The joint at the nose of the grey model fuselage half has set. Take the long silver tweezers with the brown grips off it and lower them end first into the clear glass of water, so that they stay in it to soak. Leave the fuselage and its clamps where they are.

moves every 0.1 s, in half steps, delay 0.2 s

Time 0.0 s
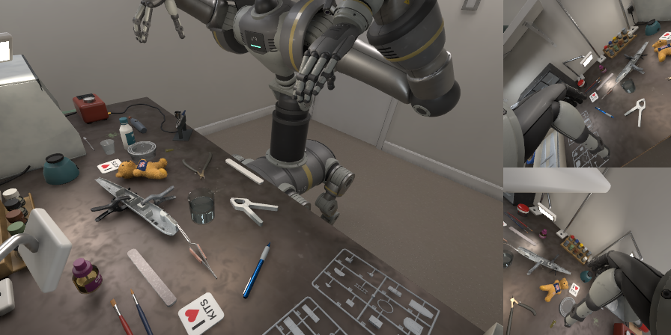C534 R446525430500600500423500436080t513490603i518589604m503590605r489590602l476588586e414492507 L530538377500600500577500564080t513510603i518411604m503410605r489410602l476412586e605548401

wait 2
Li501500500r500509501l500502501
Lm501500500r500536496l502520506
Li502500500m502500500r502553473l505545497
Lr502543457l506551473
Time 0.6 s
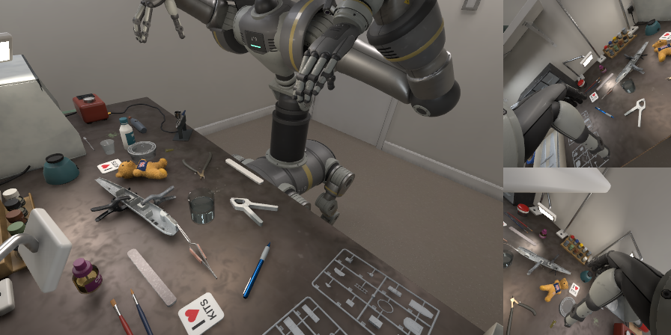C534 R446525430500600500423500436080t513490603i518589604m503590605r489590602l476588586e414492507 L530538377500600500577500564080t513510603i518411604m503411605r489416603l477414587e604548401

Lr502519463l503531461
Ll502510471
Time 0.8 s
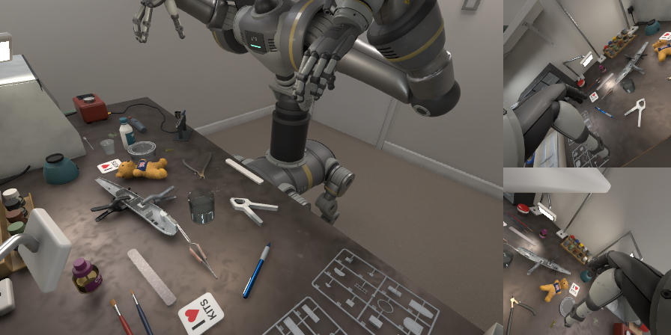C534 R446525430500600500423500436080t513490603i518589604m503590605r489590602l476588586e414492507 L530538377500600500577500564080t513510603i519411604m505411605r490458587l480447589e604548401

hold
Li500501501r500500496l501500495
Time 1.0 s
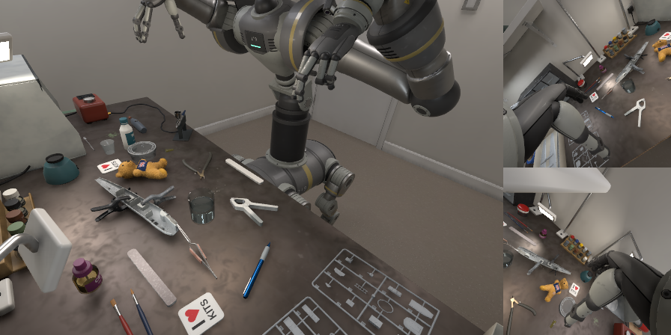C534 R446525430500600500423500436080t513490603i518589604m503590605r489590602l476588586e414492507 L530538377500600500577500564080t513510603i520411604m505411605r491467561l482468558e604548401

L494504496t500497501i500506501m500504500r500500496
L486508491502500502500t500493501i500510501m500507500
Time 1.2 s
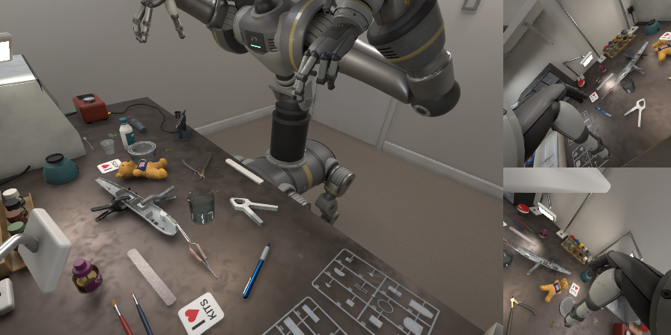C534 R446525430500600500423500436080t513490603i518589604m503590605r489590602l476588586e414492507 L530538377500600500577500564080t513511603i520411604m505411605r491467559l482468553e604548401

L469518479504500504500t500490501i500511500m500510500l500500499
L451528468506500506500t500489500m500511500
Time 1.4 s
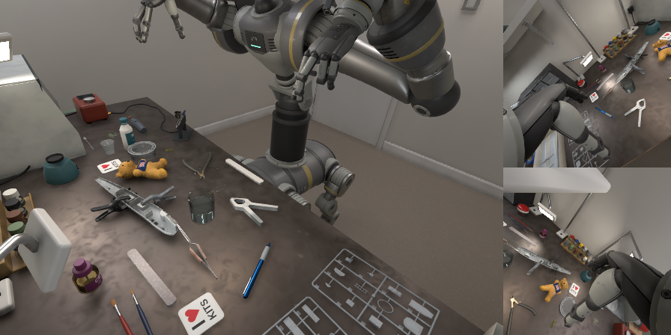C534 R446525430500600500423500436080t513490603i518589604m503590605r489590602l476588586e414492507 L529539376500600500577500564080t513509604i520416606m505413605r491467556l482467551e604548401

L438540458506498506500t500489500i500506499m500511500
L430548455506498506500t500489500i500507500m500511500
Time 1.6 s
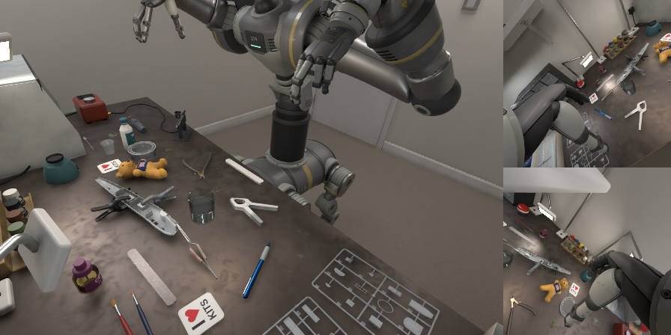C534 R446525430500600500423500436080t513490603i518589604m503590605r489590602l476588586e414492507 L525541374498600502577500564068t513502605i520424606m505419605r491467555l482467550e604546400

L428554455508498508500t500494500i500505500m500505500
L430558455508498510500t500495500i500505500m500505500
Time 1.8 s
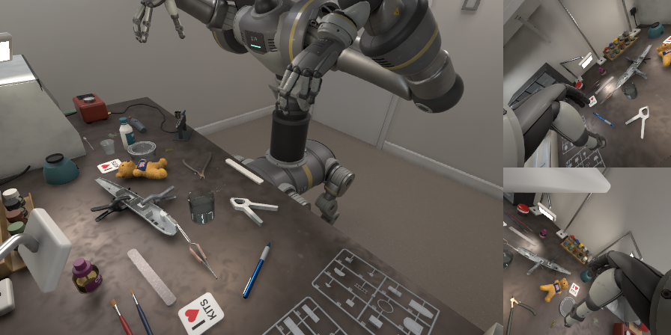C534 R446525430500600500423500436080t513490603i518589604m503590605r489590602l476588586e414492507 L518546369496600505576500564056t513495604i520427605m505426605r491467555l482467550e602542397

L434562454508498510500t500497500i500501500m500502500
L434566456506498508500t501486499i500507500m500507499r500499498l500499499
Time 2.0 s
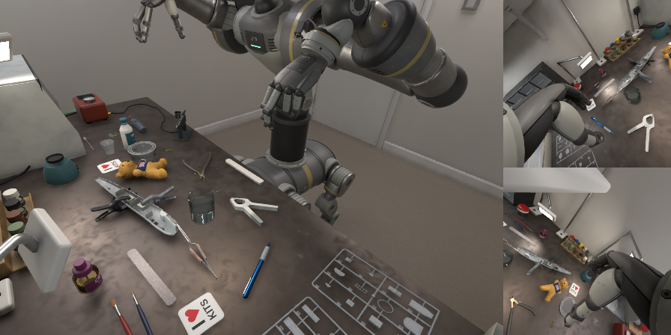C534 R446525430500600500423500436080t513490603i518589604m503590605r489590602l476588586e414492507 L510552364494599508576499565048t513491605i520431605m505430605r491467555l482467550e600538395

L436570458506500508500t500498500i500502500m500502500r500499500l500499500
L439572460506500508500t500492499i500505499m500505499
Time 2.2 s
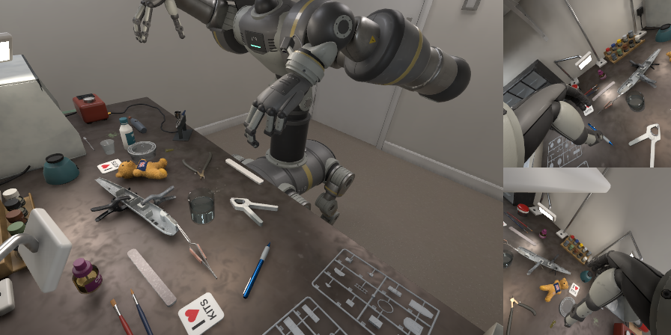C534 R446525430500600500423500436080t513490603i518589604m503590605r489590602l476588586e414492507 L503559360491599511576500565044t513489605i520432605m505432605r491467555l482467550e597532392

L443574460508498508500t499505500i500498500m500498500r500500501l500500501
L445576462506498508500e439456468
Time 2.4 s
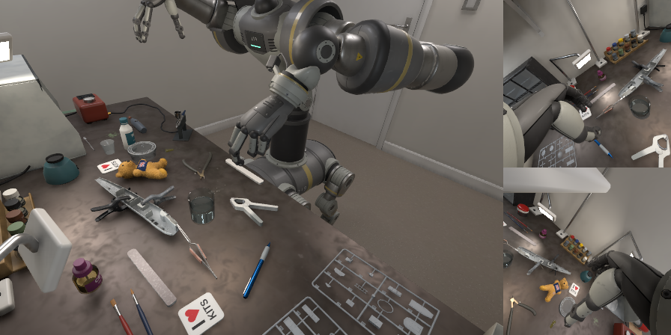C534 R446525430500600500423500436080t513490603i518589604m503590605r489590602l476588586e414492507 L496566355488598514576500565036t513484604i520435605m505435605r492466555l482467550e592526388

L447580466506498508500e429470467
L449584468506498506500
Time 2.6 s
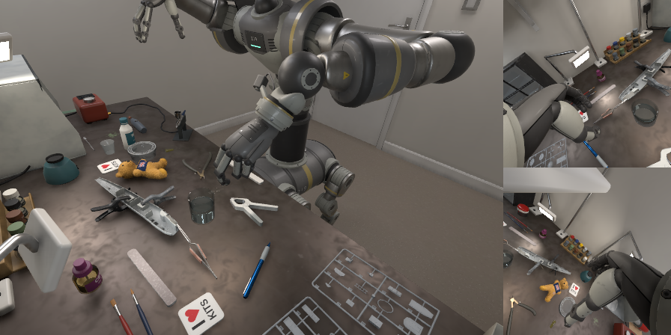C534 R446525430500600500423500436080t513490603i518589604m503590605r489590602l476588586e414492507 L490574351486598517575500566036t513484604i520435605m505435605r492466555l482467550e585521385

L455584470506500506500
L459586473504500506500
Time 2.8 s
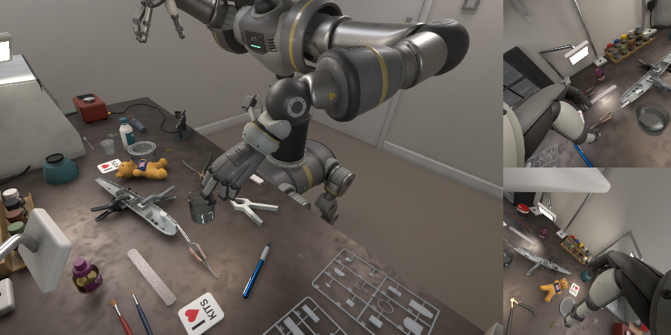C534 R446525430500600500423500436080t513490603i518589604m503590605r489590602l476588586e414492507 L484583348484597519575500566041t512487604i520434605m505434605r492466555l482467550e577518381

L467580477504498506500
L475568483
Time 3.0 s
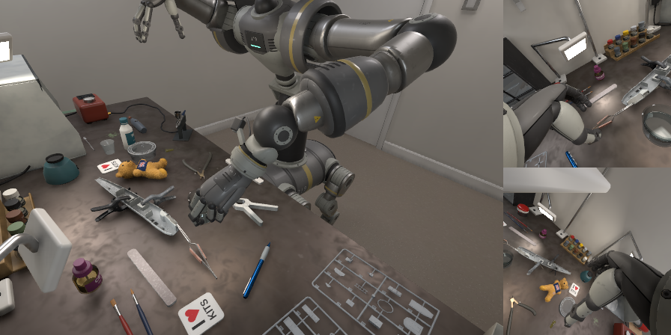C534 R446525430500600500423500436080t513490603i518589604m503590605r489590602l476588586e414492507 L479593345482596521575500566041t512487604i520433605m505433605r492466555l482467550e568519378

L486550489
L492532494500500502500
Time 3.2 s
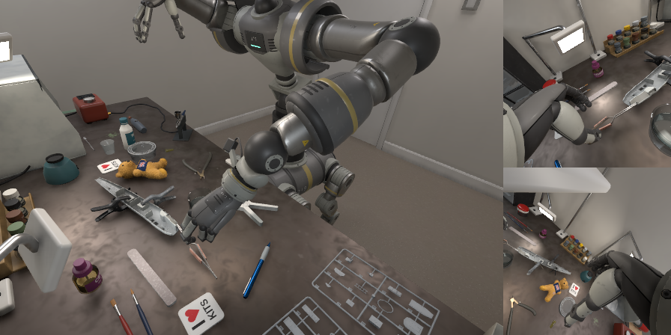C534 R446525430500600500423500436080t513490603i518589604m503590605r489590602l476588586e414492507 L476601342480595523575500566041t512487604i520433605m505433605r492466555l482467550e563522376

L496518498
hold
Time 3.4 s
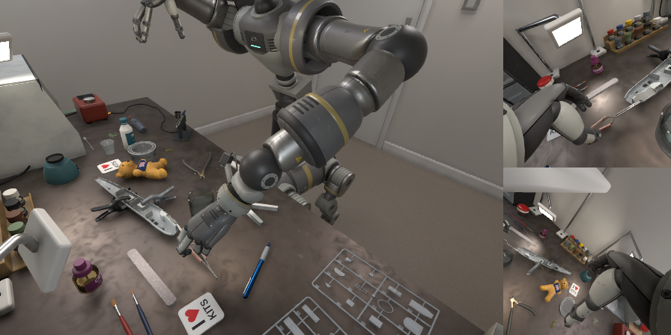C534 R446525430500600500423500436080t513490603i518589604m503590605r489590602l476588586e414492507 L474606342480595523575500566041t512487604i520433605m505433605r492466555l482467550e560524376

hold
L500502500t500499500
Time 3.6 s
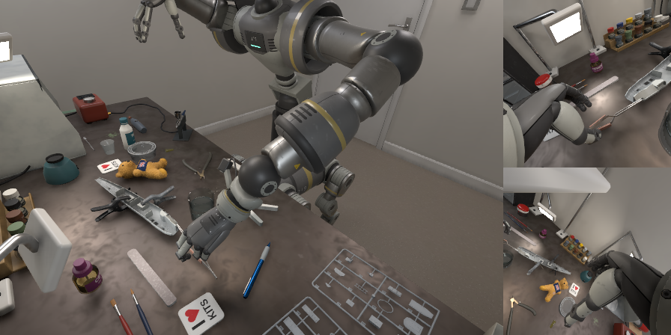C534 R446525430500600500423500436080t513490603i518589604m503590605r489590602l476588586e414492507 L474607341479595523575500566041t512487604i520433605m505433605r492466555l482467550e560524376

L500516502t500496500i500504500m500503500
L500530504t500495500i500505500m500507500
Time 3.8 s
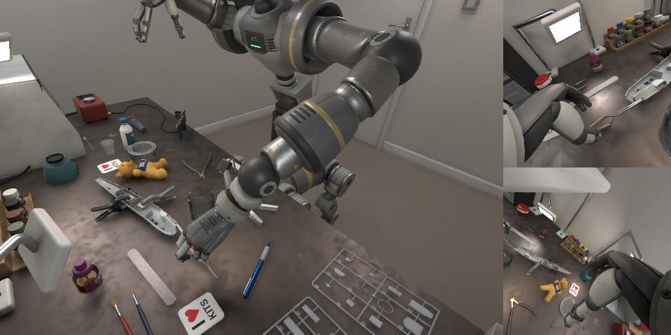C534 R446525430500600500423500436080t513490603i518589604m503590605r489590602l476588586e414492507 L474607341479595523575500566041t512487604i520433605m505433605r492466555l482467550e560524376

L500534504t500495500i500505500m500504500
L500528502t500496500i500505500m500504500
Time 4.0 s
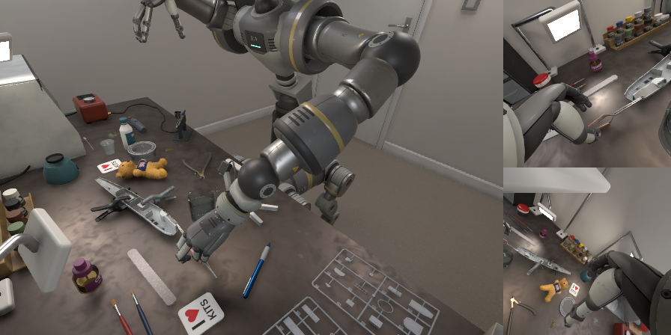C534 R446525430500600500423500436080t513490603i518589604m503590605r489590602l476588586e414492507 L474611342479595523575500566035t512485604i520436606m505436605r492466555l482467550e559525375

L500518502t500497500i500505500m500504500
L500512502t500497500
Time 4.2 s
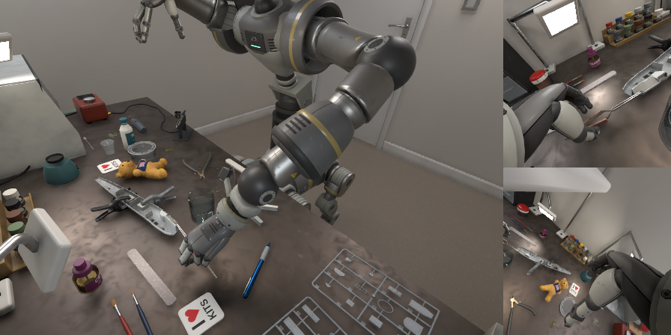C534 R446525430500600500423500436080t513490603i518589604m503590605r489590602l476588586e414492507 L474614342479595523575500567030t512482604i520439605m505439605r492466555l482467550e558527375

Lt500497500m500501500
Lt501488497i500506498m500505498r500500498l501500498
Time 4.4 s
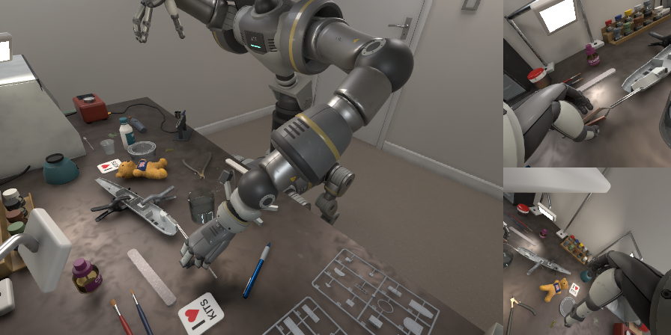C534 R446525430500600500423500436080t513490603i518589604m503590605r489590602l476588586e414492507 L474615342479595523575500566025t512480604i520442605m505442605r492466555l482467550e557527375

Lt500499500i500501500m500501500r500501500l501501500
Lt500496500i500502500m500502500r500501500l500501500
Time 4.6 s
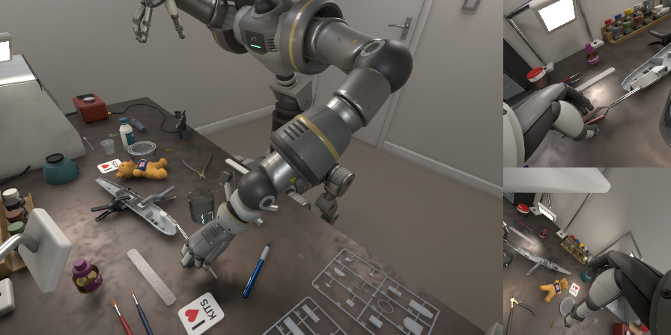C534 R446525430500600500423500436080t513490603i518589604m503590605r489590602l476588586e414492507 L474615342479595523575500566020t513477604i520444605m505443604r492466555l482467550e557528375

Lt500505502i500498501m500499502r500500501l500500501
Lt500502501i500501500m500500501
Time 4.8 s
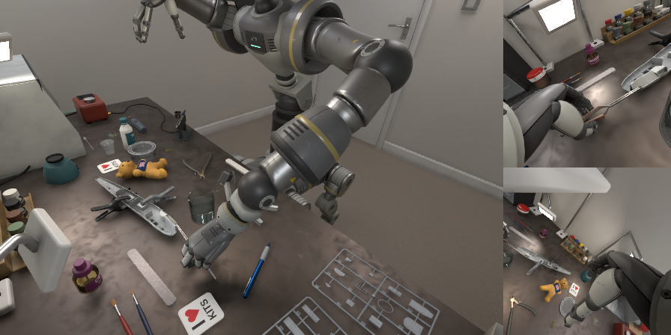C534 R446525430500600500423500436080t513490603i518589604m503590605r489590602l476588586e414492507 L474615342479595523575500566018t513475604i520445605m505444604r492467555l482467550e557528375

Lt500498500i500504500m500503500
Lt500494500i500505500m500505500
Li500505500m500505500
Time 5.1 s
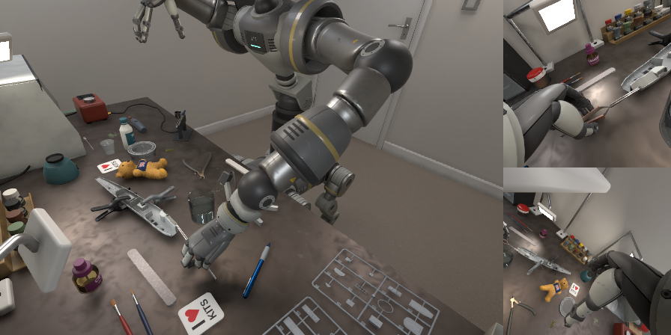C534 R446525430500600500423500436080t513490603i518589604m503590605r489590602l476588586e414492507 L474615342479595523575500566020t513477605i520445605m505444605r492466555l482467550e557528375

Lt500500499i500500499m500505500
Lt500498499i500502499m500501499
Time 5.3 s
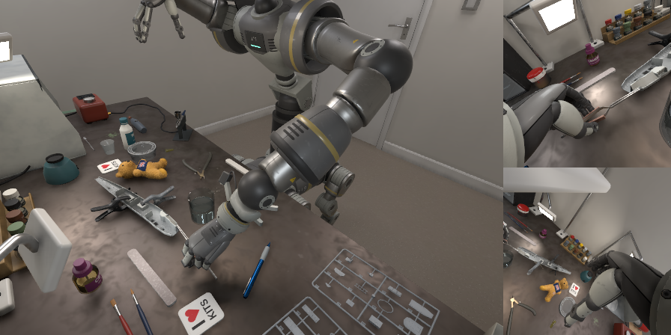C534 R446525430500600500423500436080t513490603i518589604m503590605r489590602l476588586e414492507 L474615342479595523575500566015t513475605i520447606m505447605r492466556l482467550e557528375

Lt501490497i499505498m500503498r500500499l500500499
Lt501482495i499508498m500505497r500500497l500500498
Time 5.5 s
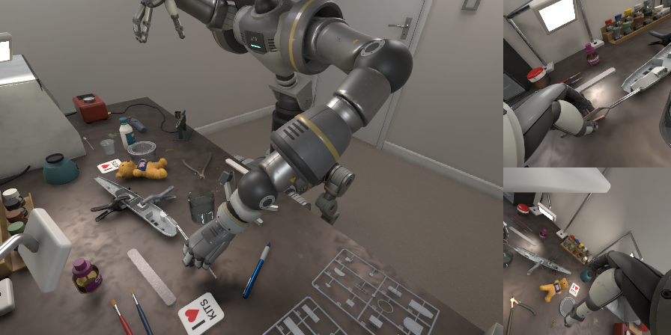C534 R446525430500600500423500436080t513490603i518589604m503590605r489590602l476588586e414492507 L474615342479595523575500567015t513476605i520447605m505449606r492466556l482467550e557528375

Lt502479493i498510497m500508497
Lt502482494l501500498
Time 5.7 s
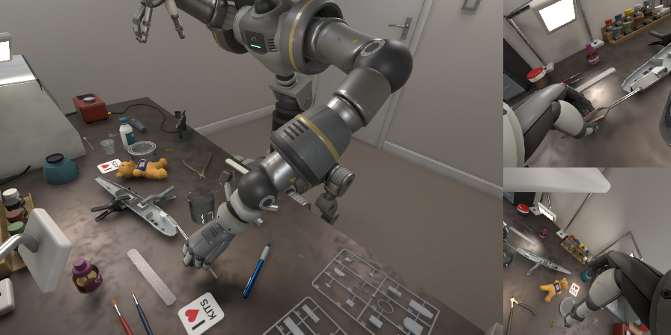C534 R446525430500600500423500436080t513490603i518589604m503590605r489590602l476588586e414492507 L474615342479595523575500567012t513474604i520448605m505449605r492466555l482467550e557528375

Lt502485495i499509497m499508497r500500498l501499498
Lr500500498
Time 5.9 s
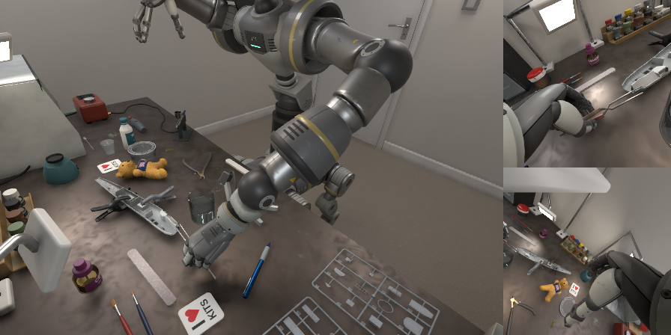C534 R446525430500600500423500436080t513490603i518589604m503590605r489590602l476588586e414492507 L474615342479595523575500566007t513470604i520450605m506450605r492466553l482467548e557528375

Lr500500498l500500498
L502500498r500500498l500500498
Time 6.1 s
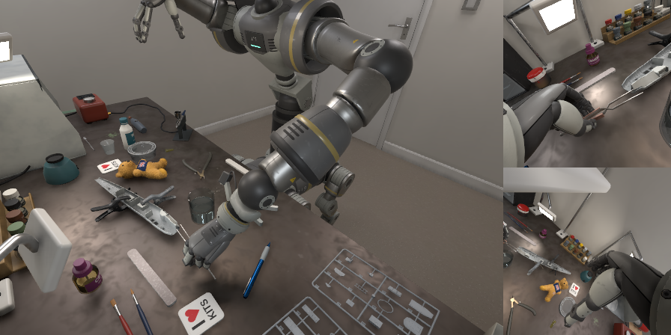C534 R446525430500600500423500436080t513490603i518589604m503590605r489590602l476588586e414492507 L474615342479595523575500566007t512470604i520450605m505450605r492466552l482466547e557528375

L508498490
L515492481t502484494r500500498l500500498
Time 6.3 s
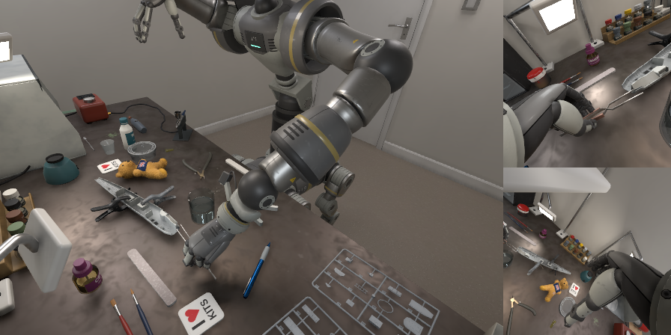C534 R446525430500600500423500436080t513490603i518589604m503590605r489590602l476588586e414492507 L474615342479595523575500566007t512470604i520450605m505450605r492466551l482466546e557528375

L519468477498500498500e522490503
L517440479494502498500e524468505
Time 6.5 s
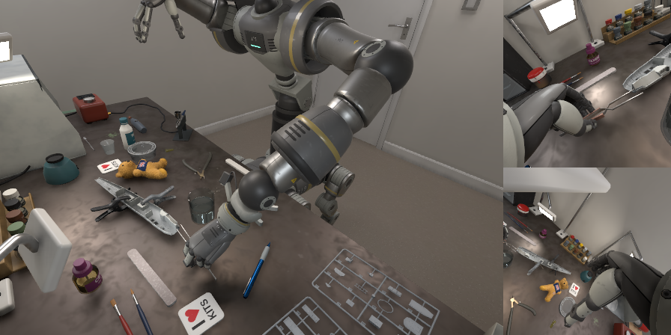C534 R446525430500600500423500436080t513490603i518589604m503590605r489590602l476588586e414492507 L475615341479595523575500567007t512470604i520450605m505450605r492466550l482466545e559529375

L506420494486508497500r500499499l500499499e522446507
L500416508478514491500e518436509
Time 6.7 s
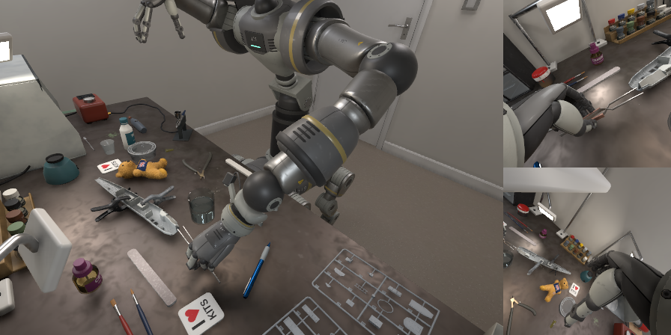C534 R446525430500600500423500436080t513490603i518589604m503590605r489590602l476588586e414492507 L477610338480595522575501566007t512470604i520450605m505450605r492467549l482466544e562526376

L493428518472516489500e512440510
L491442524470516489500e512454510
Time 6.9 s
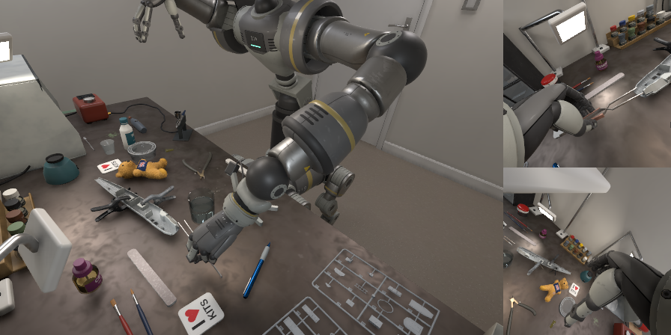C534 R446525430500600500423500436080t513490603i518589604m503590605r489590602l476588586e414492507 L478602338482597516577504563007t512470604i520450605m505450605r492466548l482466544e564519377

L491452528468516489500r500499499
L491456528468518489500
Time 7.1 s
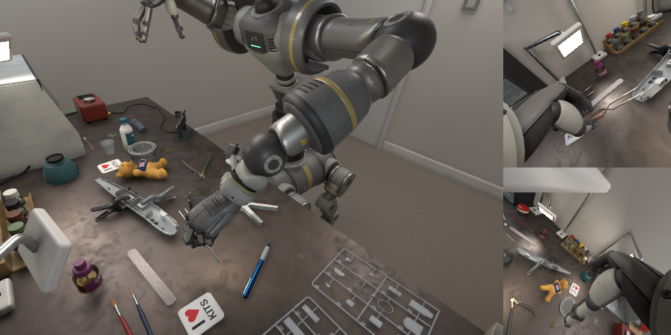C534 R446525430500600500423500436080t513490603i518589604m503590605r489590602l476588586e414492506 L477594340487599506581507558007t512470604i520450605m505450605r492466548l482465543e565514378

L489460530468518489500
L489464530468516489500
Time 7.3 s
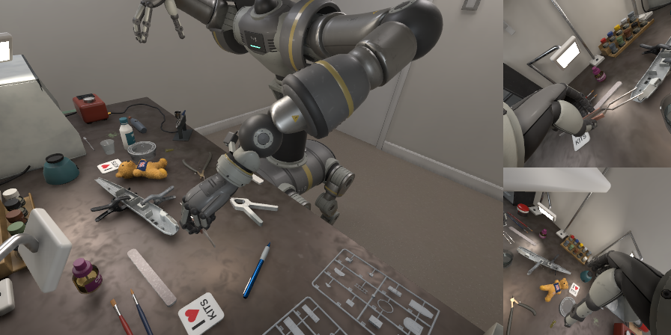C534 R446525430500600500423500436080t513490603i518589604m503590605r489590602l476588586e414492506 L476589342491599495585510552007t512470604i520450605m505450605r492465547l482465543e567512379

L489468528468516491500
L491470528470518491500
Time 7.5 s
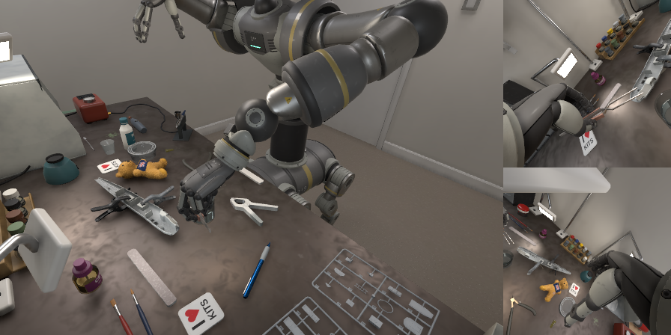C534 R446525430500600500423500436080t513490603i518589604m503590605r489590602l476588586e414492506 L475585345494598483589513545007t512470604i520450605m505450605r492465547l482465543e568511379

L491474528470518489500
L491478528468516489500
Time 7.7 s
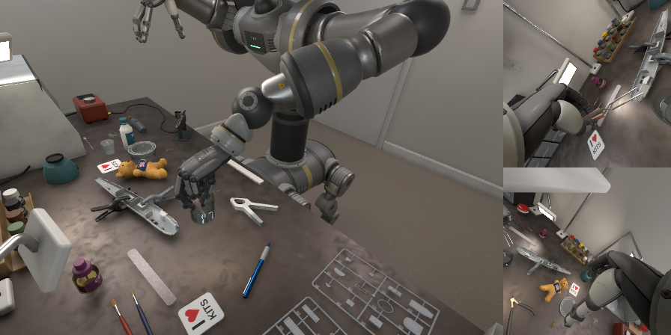C534 R446525430500600500423500436080t513490603i518589604m503590605r489590602l476588586e414492506 L474582348496596472591515538007t512470604i520450605m505450605r492465547l482465543e569511379

L491482528468516489500
L493486528470518489500
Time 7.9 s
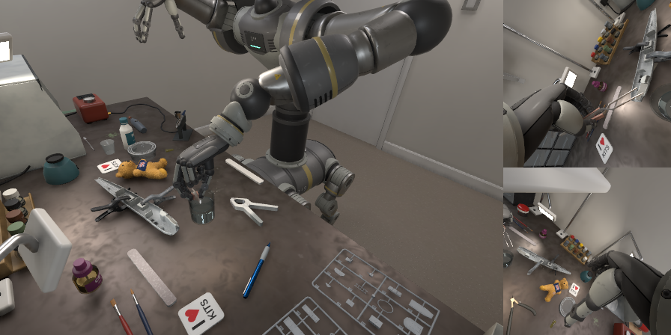C534 R446525430500600500423500436080t513490603i518589604m503590605r489590602l476588586e414492506 L473579351498592461594515530007t512470604i520450605m505450605r492465547l482465543e568510380

L493488526470518489500
L495492524468516489500
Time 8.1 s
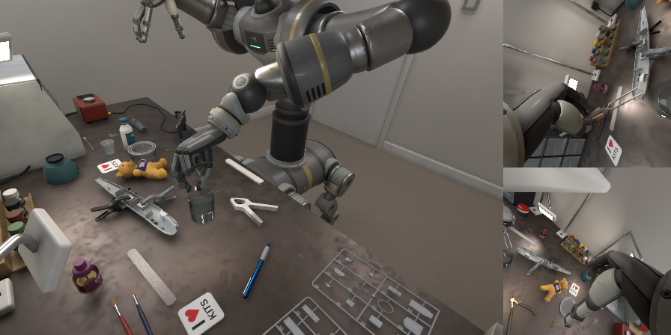C534 R446525430500600500423500436080t513490603i518589604m503590605r489590602l476588586e414492506 L472577354499587450597514522007t512470604i520450605m505450605r492465547l482465543e568509380

L495498524468516489500
L495502522470516491500
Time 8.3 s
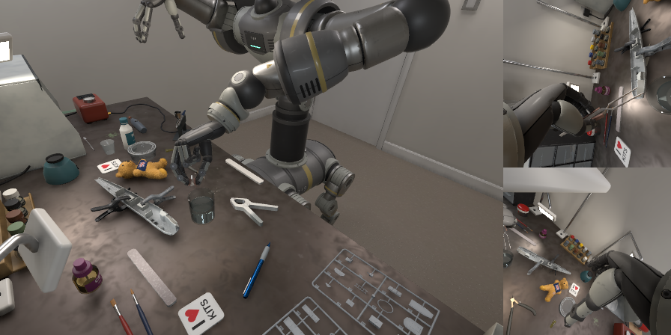C534 R446525430500600500423500436080t513490603i518589604m503590605r489590602l476588586e414492506 L471575356498580441598512514007t512470604i520450605m505450605r492465547l482465543e566509379

L497504518474514493500
L499506516478512493500
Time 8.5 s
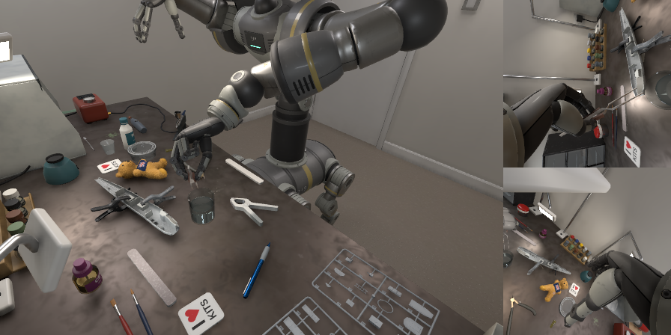C534 R446525430500600500423500436080t513490603i518589604m503590605r489590602l476588586e414492506 L471575358497573431599510507007t512470604i520450605m505450605r492465547l482465543e565509379

L498504510486508495500
L500504506492504496500
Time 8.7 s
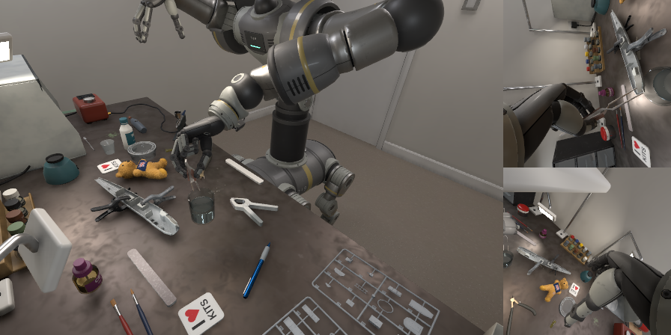C534 R446525430500600500423500436080t513490603i518589604m503590605r489590602l476588586e414492506 L471575360496566425600508501007t512470604i520450605m505450605r492465547l482465543e563509379

L500502502496502498500
hold
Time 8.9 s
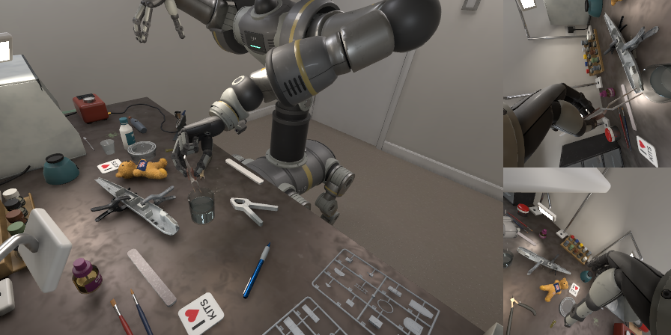C534 R446525430500600500423500436080t513490603i518589604m503590605r489590602l476588586e414492506 L470575361495562422600506498007t512470604i520450605m505450605r492465547l482465543e563509378

L500500500
hold
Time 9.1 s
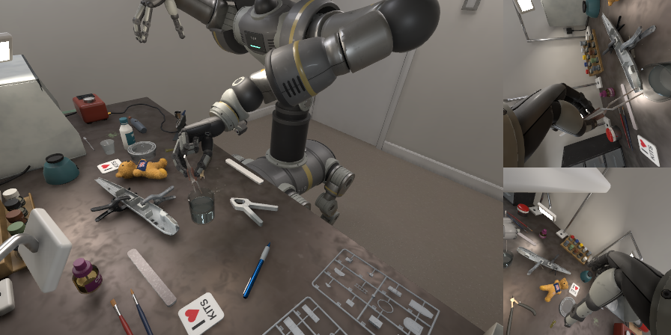C534 R446525430500600500423500436080t513490603i518589604m503590605r489590602l476588586e414492506 L470575361495561421600505497007t512470604i520450605m505450605r492465547l482465543e563509378

L500502502
L500510504
L500522508
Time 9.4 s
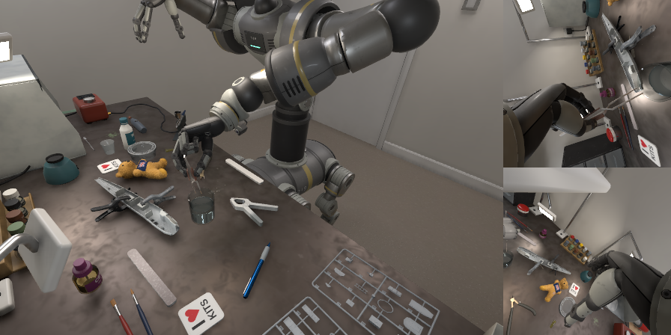C534 R446525430500600500423500436080t513490603i518589604m503590605r489590602l476588586e414492506 L470576361495561421600505497007t512470604i520450605m505450605r492465547l482465543e563509378

L501540514500500498500
L501556520
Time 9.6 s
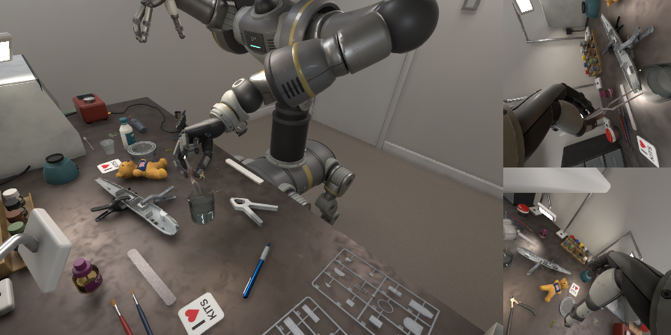C534 R446525430500600500423500436080t513490603i518589604m503590605r489590602l476588586e414492506 L470578362495562421600505497007t512470604i520450605m505450605r492465547l482465543e562510378

L501558522
L501552520502502498500
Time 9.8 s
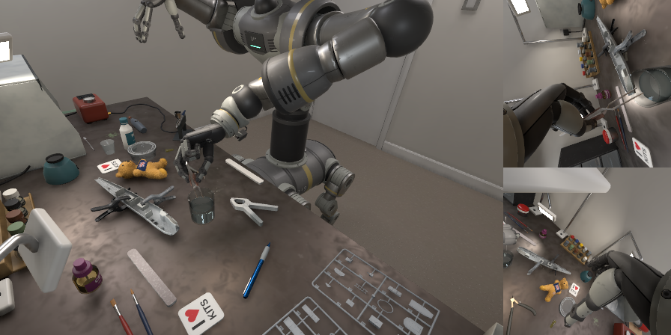C534 R446525430500600500423500436080t513490603i518589604m503590605r489590602l476588586e414492506 L471584364495561421600504497007t512470604i520450605m505450605r492465547l482465543e558512377

L501542516
L501534514
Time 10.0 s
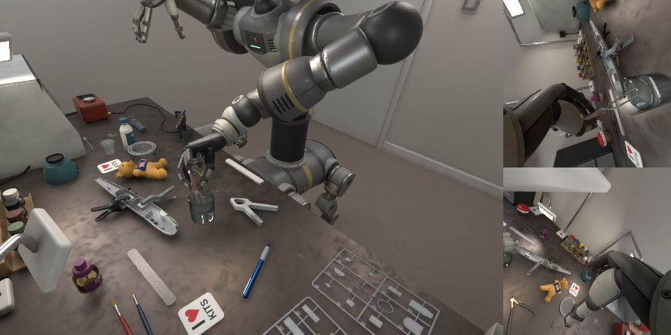C534 R446525430500600500423500436080t513490603i518589604m503590605r489590602l476588586e414492506 L471589366495562422600504497007t512470604i520450605m505450605r492465547l482465543e555515376

L500524508
L500514504
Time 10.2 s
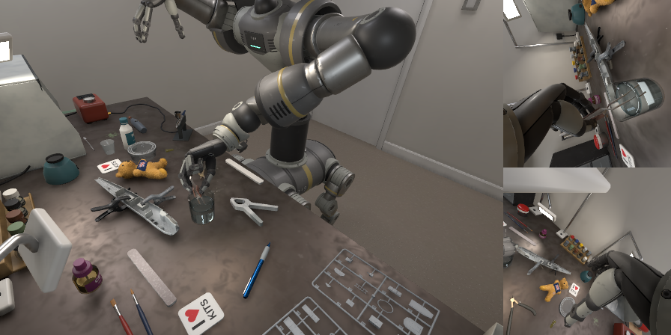C534 R446525430500600500423500436080t513490603i518589604m503590605r489590602l476588586e414492506 L471593368495562422600503496007t512470604i520450605m505450605r492465547l482465543e553517375

L500506502
hold
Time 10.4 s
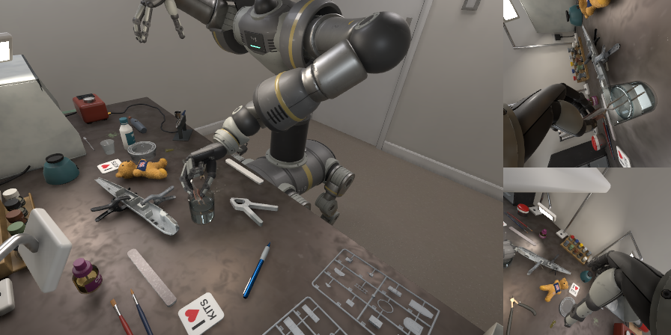C534 R446525430500600500423500436080t513490603i518589604m503590605r489590602l476588586e414492506 L471595368495562422600503497007t512470604i520450605m505450605r492465547l482465543e552518375

hold
hold
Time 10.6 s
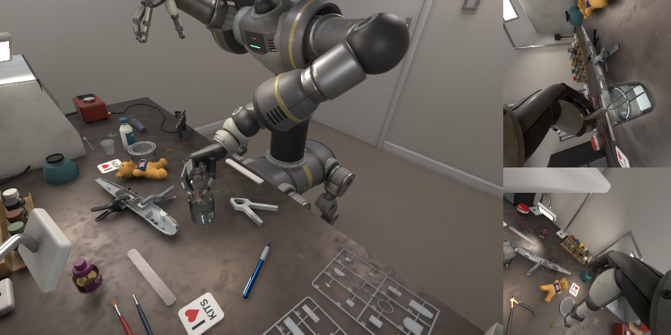C534 R446525430500600500423500436080t513490603i518589604m503590605r489590602l476588586e414492507 L471595368495562422600503497007t512470604i520450605m505450605r492465547l482465543e552518375

Lt502492498i499504499m500504499
Lt499500500i500501500m500501500
L500502500t500501500i500499500m500499500
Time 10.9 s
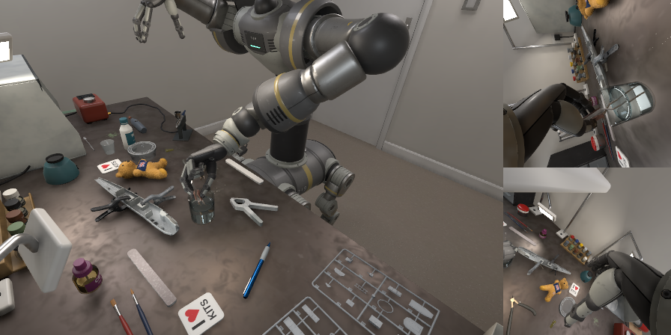C534 R446525430500600500423500436080t513490603i518589604m503590605r489590602l476588586e414492506 L471595368495562422600503496008t513470604i520450605m505450605r492465547l482465543e552518375

hold
Lt500498499i500500499m500500499
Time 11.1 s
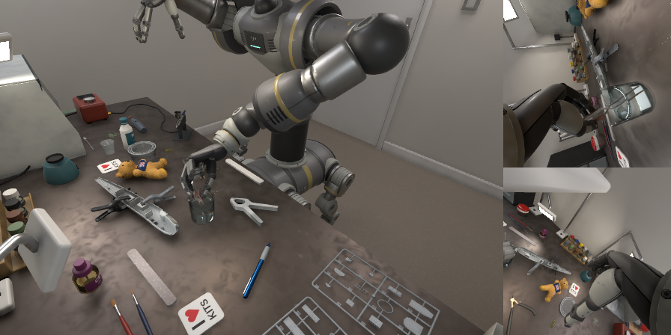C534 R446525430500600500423500436080t513490603i518589604m503590605r489590602l476588586e414492506 L471595368495562422600503497014t512475605i521448606m505449606r492465547l482465543e552518375

Li500500499m500500499
Lt500502499i500496499m500496499
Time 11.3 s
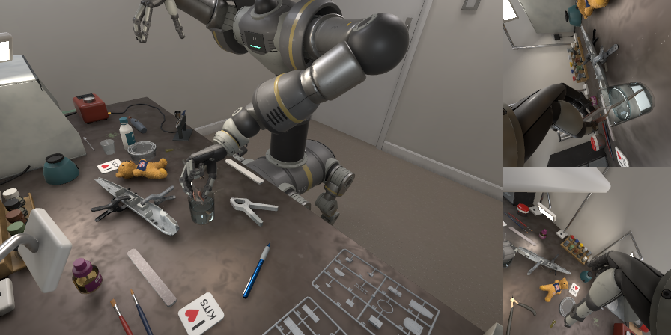C534 R446525430500600500423500436080t513490603i518589604m503590605r489590602l476588586e414492506 L471595368495562422600503497015t512475605i521447605m505448605r492465547l482465543e552518375

Lt501507499i500491500m500491500r500500501l500501503
Lt501512499i499488500m500487500r500501505
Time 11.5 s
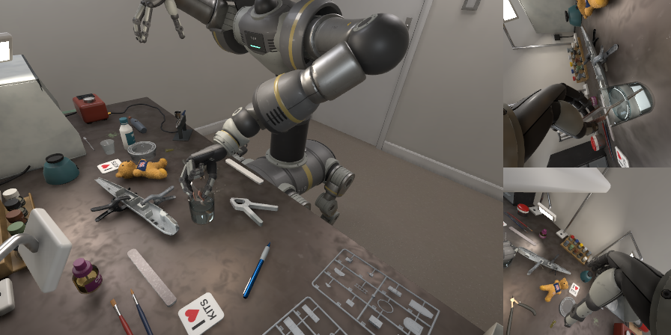C534 R446525430500600500423500436080t513490603i518589604m503590605r489590602l476588586e414492506 L471595368495562422600503497016t512475604i521446605m505446605r492465547l482465543e552518375

Lt500512500i499488500m500488500l501502503
Lt500511500i499490500m500490500l501501504
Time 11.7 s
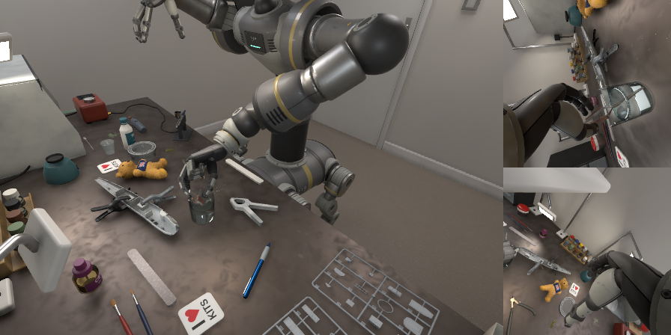C534 R446525430500600500423500436080t513490603i518589604m503590605r489590602l476588586e414492506 L471595368495562422600503497029t513481604i521439605m505439605r492465549l482466545e552518375

Lt500510501i500490501m500490501r500500502
Lt500511501i500490501m500490501
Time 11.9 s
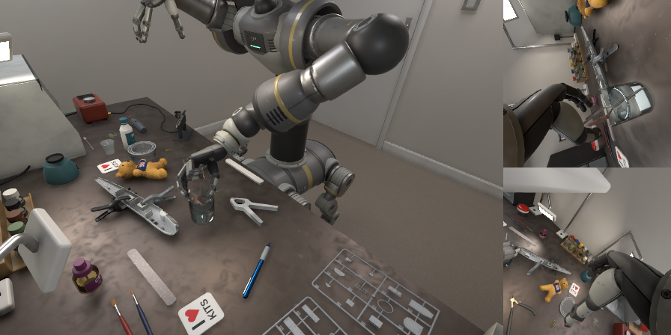C534 R446525430500600500423500436080t513490603i518589604m503590605r489590602l476588586e414492506 L471595368495562422600503496043t513488604i520432605m505432605r492466552l482467547e552518375

Li500494500r500500502l500500501
Lt500504500l500500501
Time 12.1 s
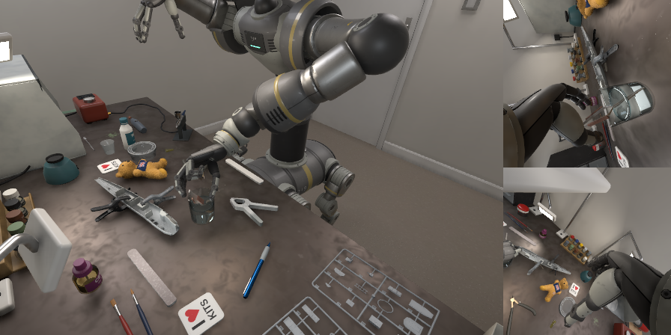C534 R446525430500600500423500436080t513490603i518589604m503590605r489590602l476588586e414492506 L471595368495562422600503496057t513495605i520425606m505426606r492466553l482467549e552518375

Lr500500502
hold
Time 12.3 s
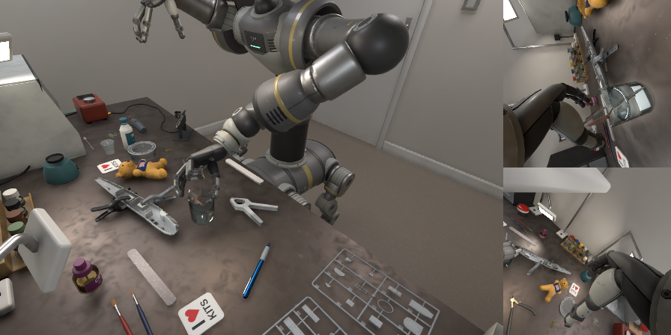C534 R446525430500600500423500436080t513490603i518589604m503590605r489590602l476588586e414492506 L471595368495562422600503496063t513499605i520423605m505422606r492466554l482467550e552518375

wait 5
L500496502
L500488506
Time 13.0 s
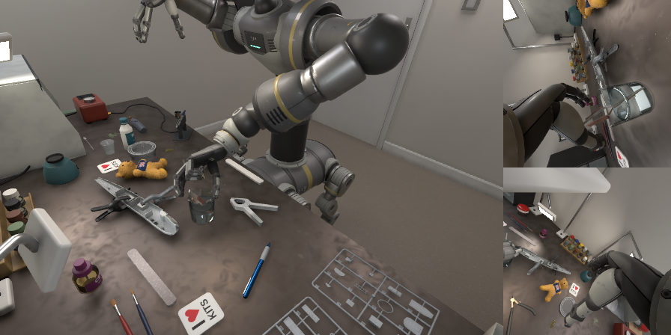C534 R446525430500600500423500436080t513490603i518589604m503590605r489590602l476588586e414492506 L471595368495562422600503496063t513499605i520423605m505422606r492466555l482467550e552518375

L502474512
L503456520
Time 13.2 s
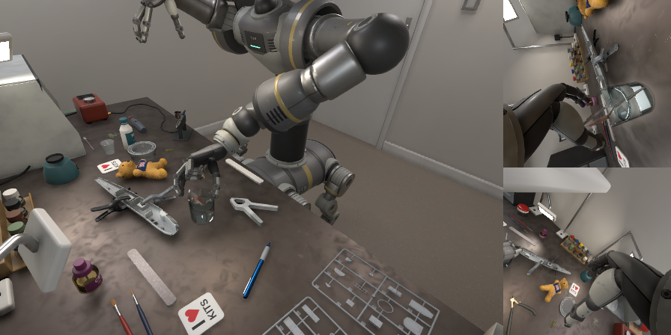C534 R446525430500600500423500436080t513490603i518589604m503590605r489590602l476588586e414492506 L471594369495562422600503496063t513499605i520423605m505422606r492466555l482467550e552518375

L505438520
L507422514
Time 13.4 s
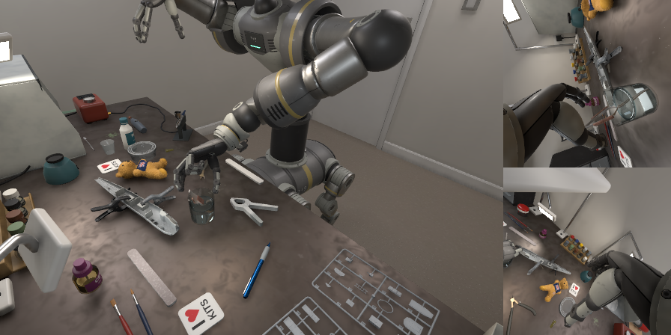C534 R446525430500600500423500436080t513490603i518589604m503590605r489590602l476588586e414492506 L471590371495562422600503496063t513499605i520423605m505422606r492466555l482467550e554515376

L510418502
L516424489
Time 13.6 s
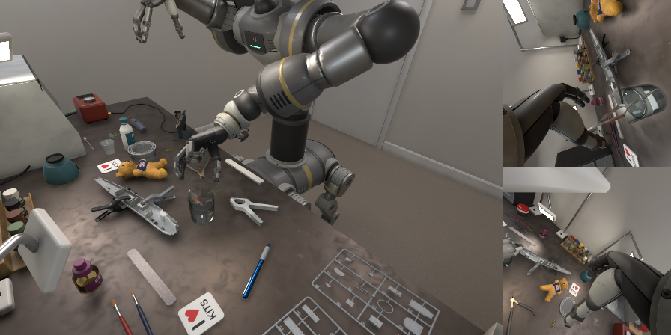C534 R446525430500600500423500436080t513490603i518589604m503590605r489590602l476588586e414492506 L472582372495562422600503496063t513499605i520423605m505422606r492466555l482467550e557511377

L515442485
L511464486
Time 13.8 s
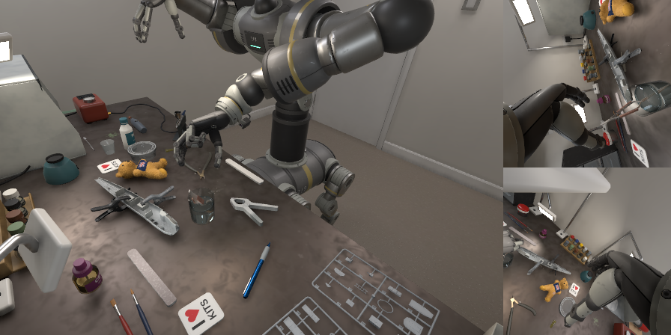C534 R446525430500600500423500436080t513490603i518589604m503590605r489590602l476588586e414492506 L473573372495562422600503496063t513499605i520423605m505422606r492466555l482467550e564508379

L508482490
hold
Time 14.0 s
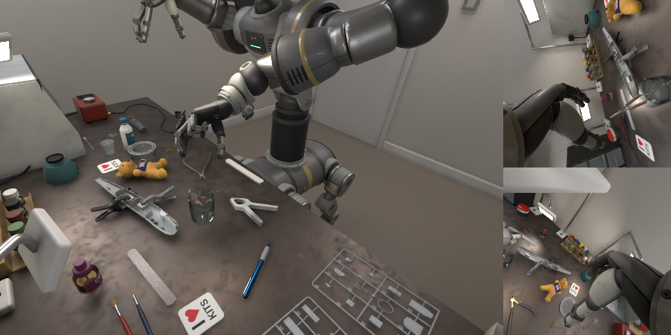C534 R446525430500600500423500436080t513490603i518589604m503590605r489590602l476588586e414492507 L475569370495562422600503496063t513499605i520423605m505422606r492466555l482467550e568507380

hold
hold
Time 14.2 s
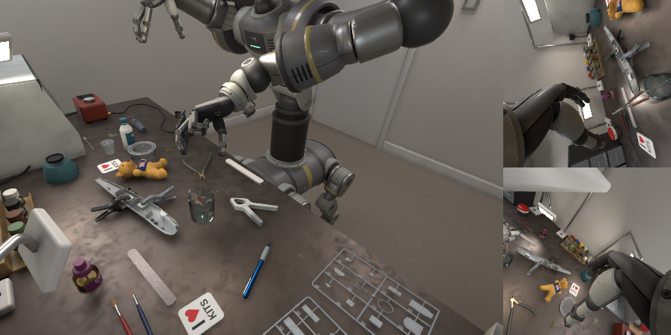C534 R446525430500600500423500436080t513490603i518589604m503590605r489590602l476588586e414492506 L475568369495562422600503496063t513499605i520423605m505422606r492466555l482467550e569508380

hold
hold
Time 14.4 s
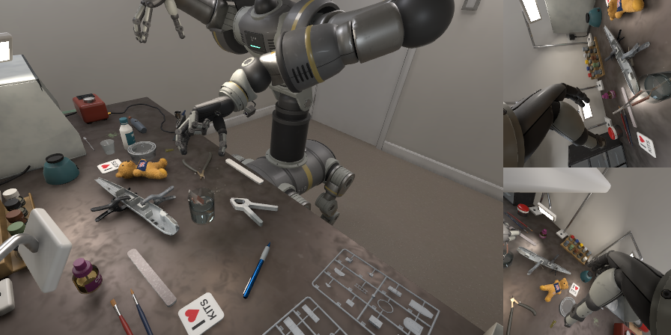C534 R446525430500600500423500436080t513490603i518589604m503590605r489590602l476588586e414492506 L475568369495562422600503496063t513499605i520423605m505422606r492466555l482467550e569508380

hold
hold
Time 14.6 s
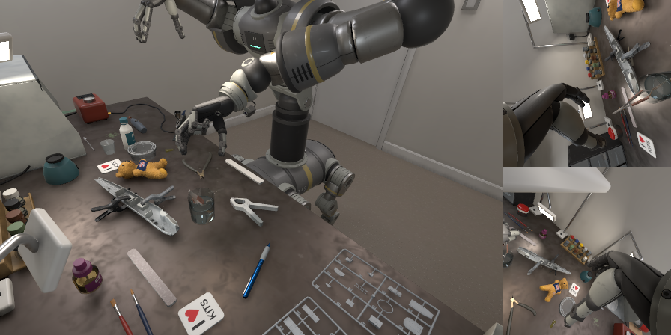C534 R446525430500600500423500436080t513490603i518589604m503590605r489590602l476588586e414492506 L475568369495562422600503496063t513499605i520423605m505422606r492466555l482467550e569508380

hold
hold
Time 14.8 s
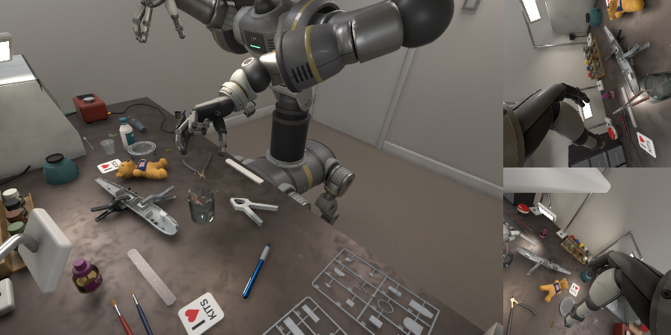C534 R446525430500600500423500436080t513490603i518589604m503590605r489590602l476588586e414492506 L475568369495562422600503496063t513499605i520423605m505422606r492466555l482467550e569508380

hold
hold
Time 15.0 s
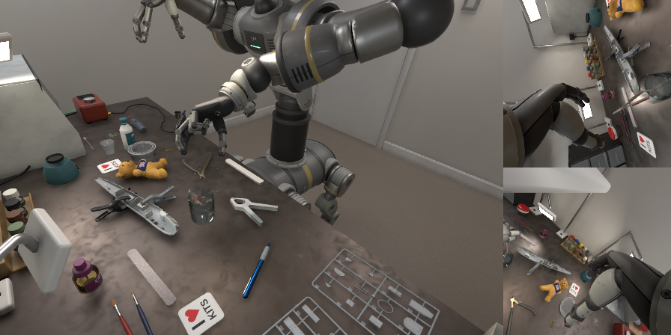C534 R446525430500600500423500436080t513490603i518589604m503590605r489590602l476588586e414492506 L475568369495562422600503496063t513499605i520423605m505422606r492466555l482467550e569508380

done
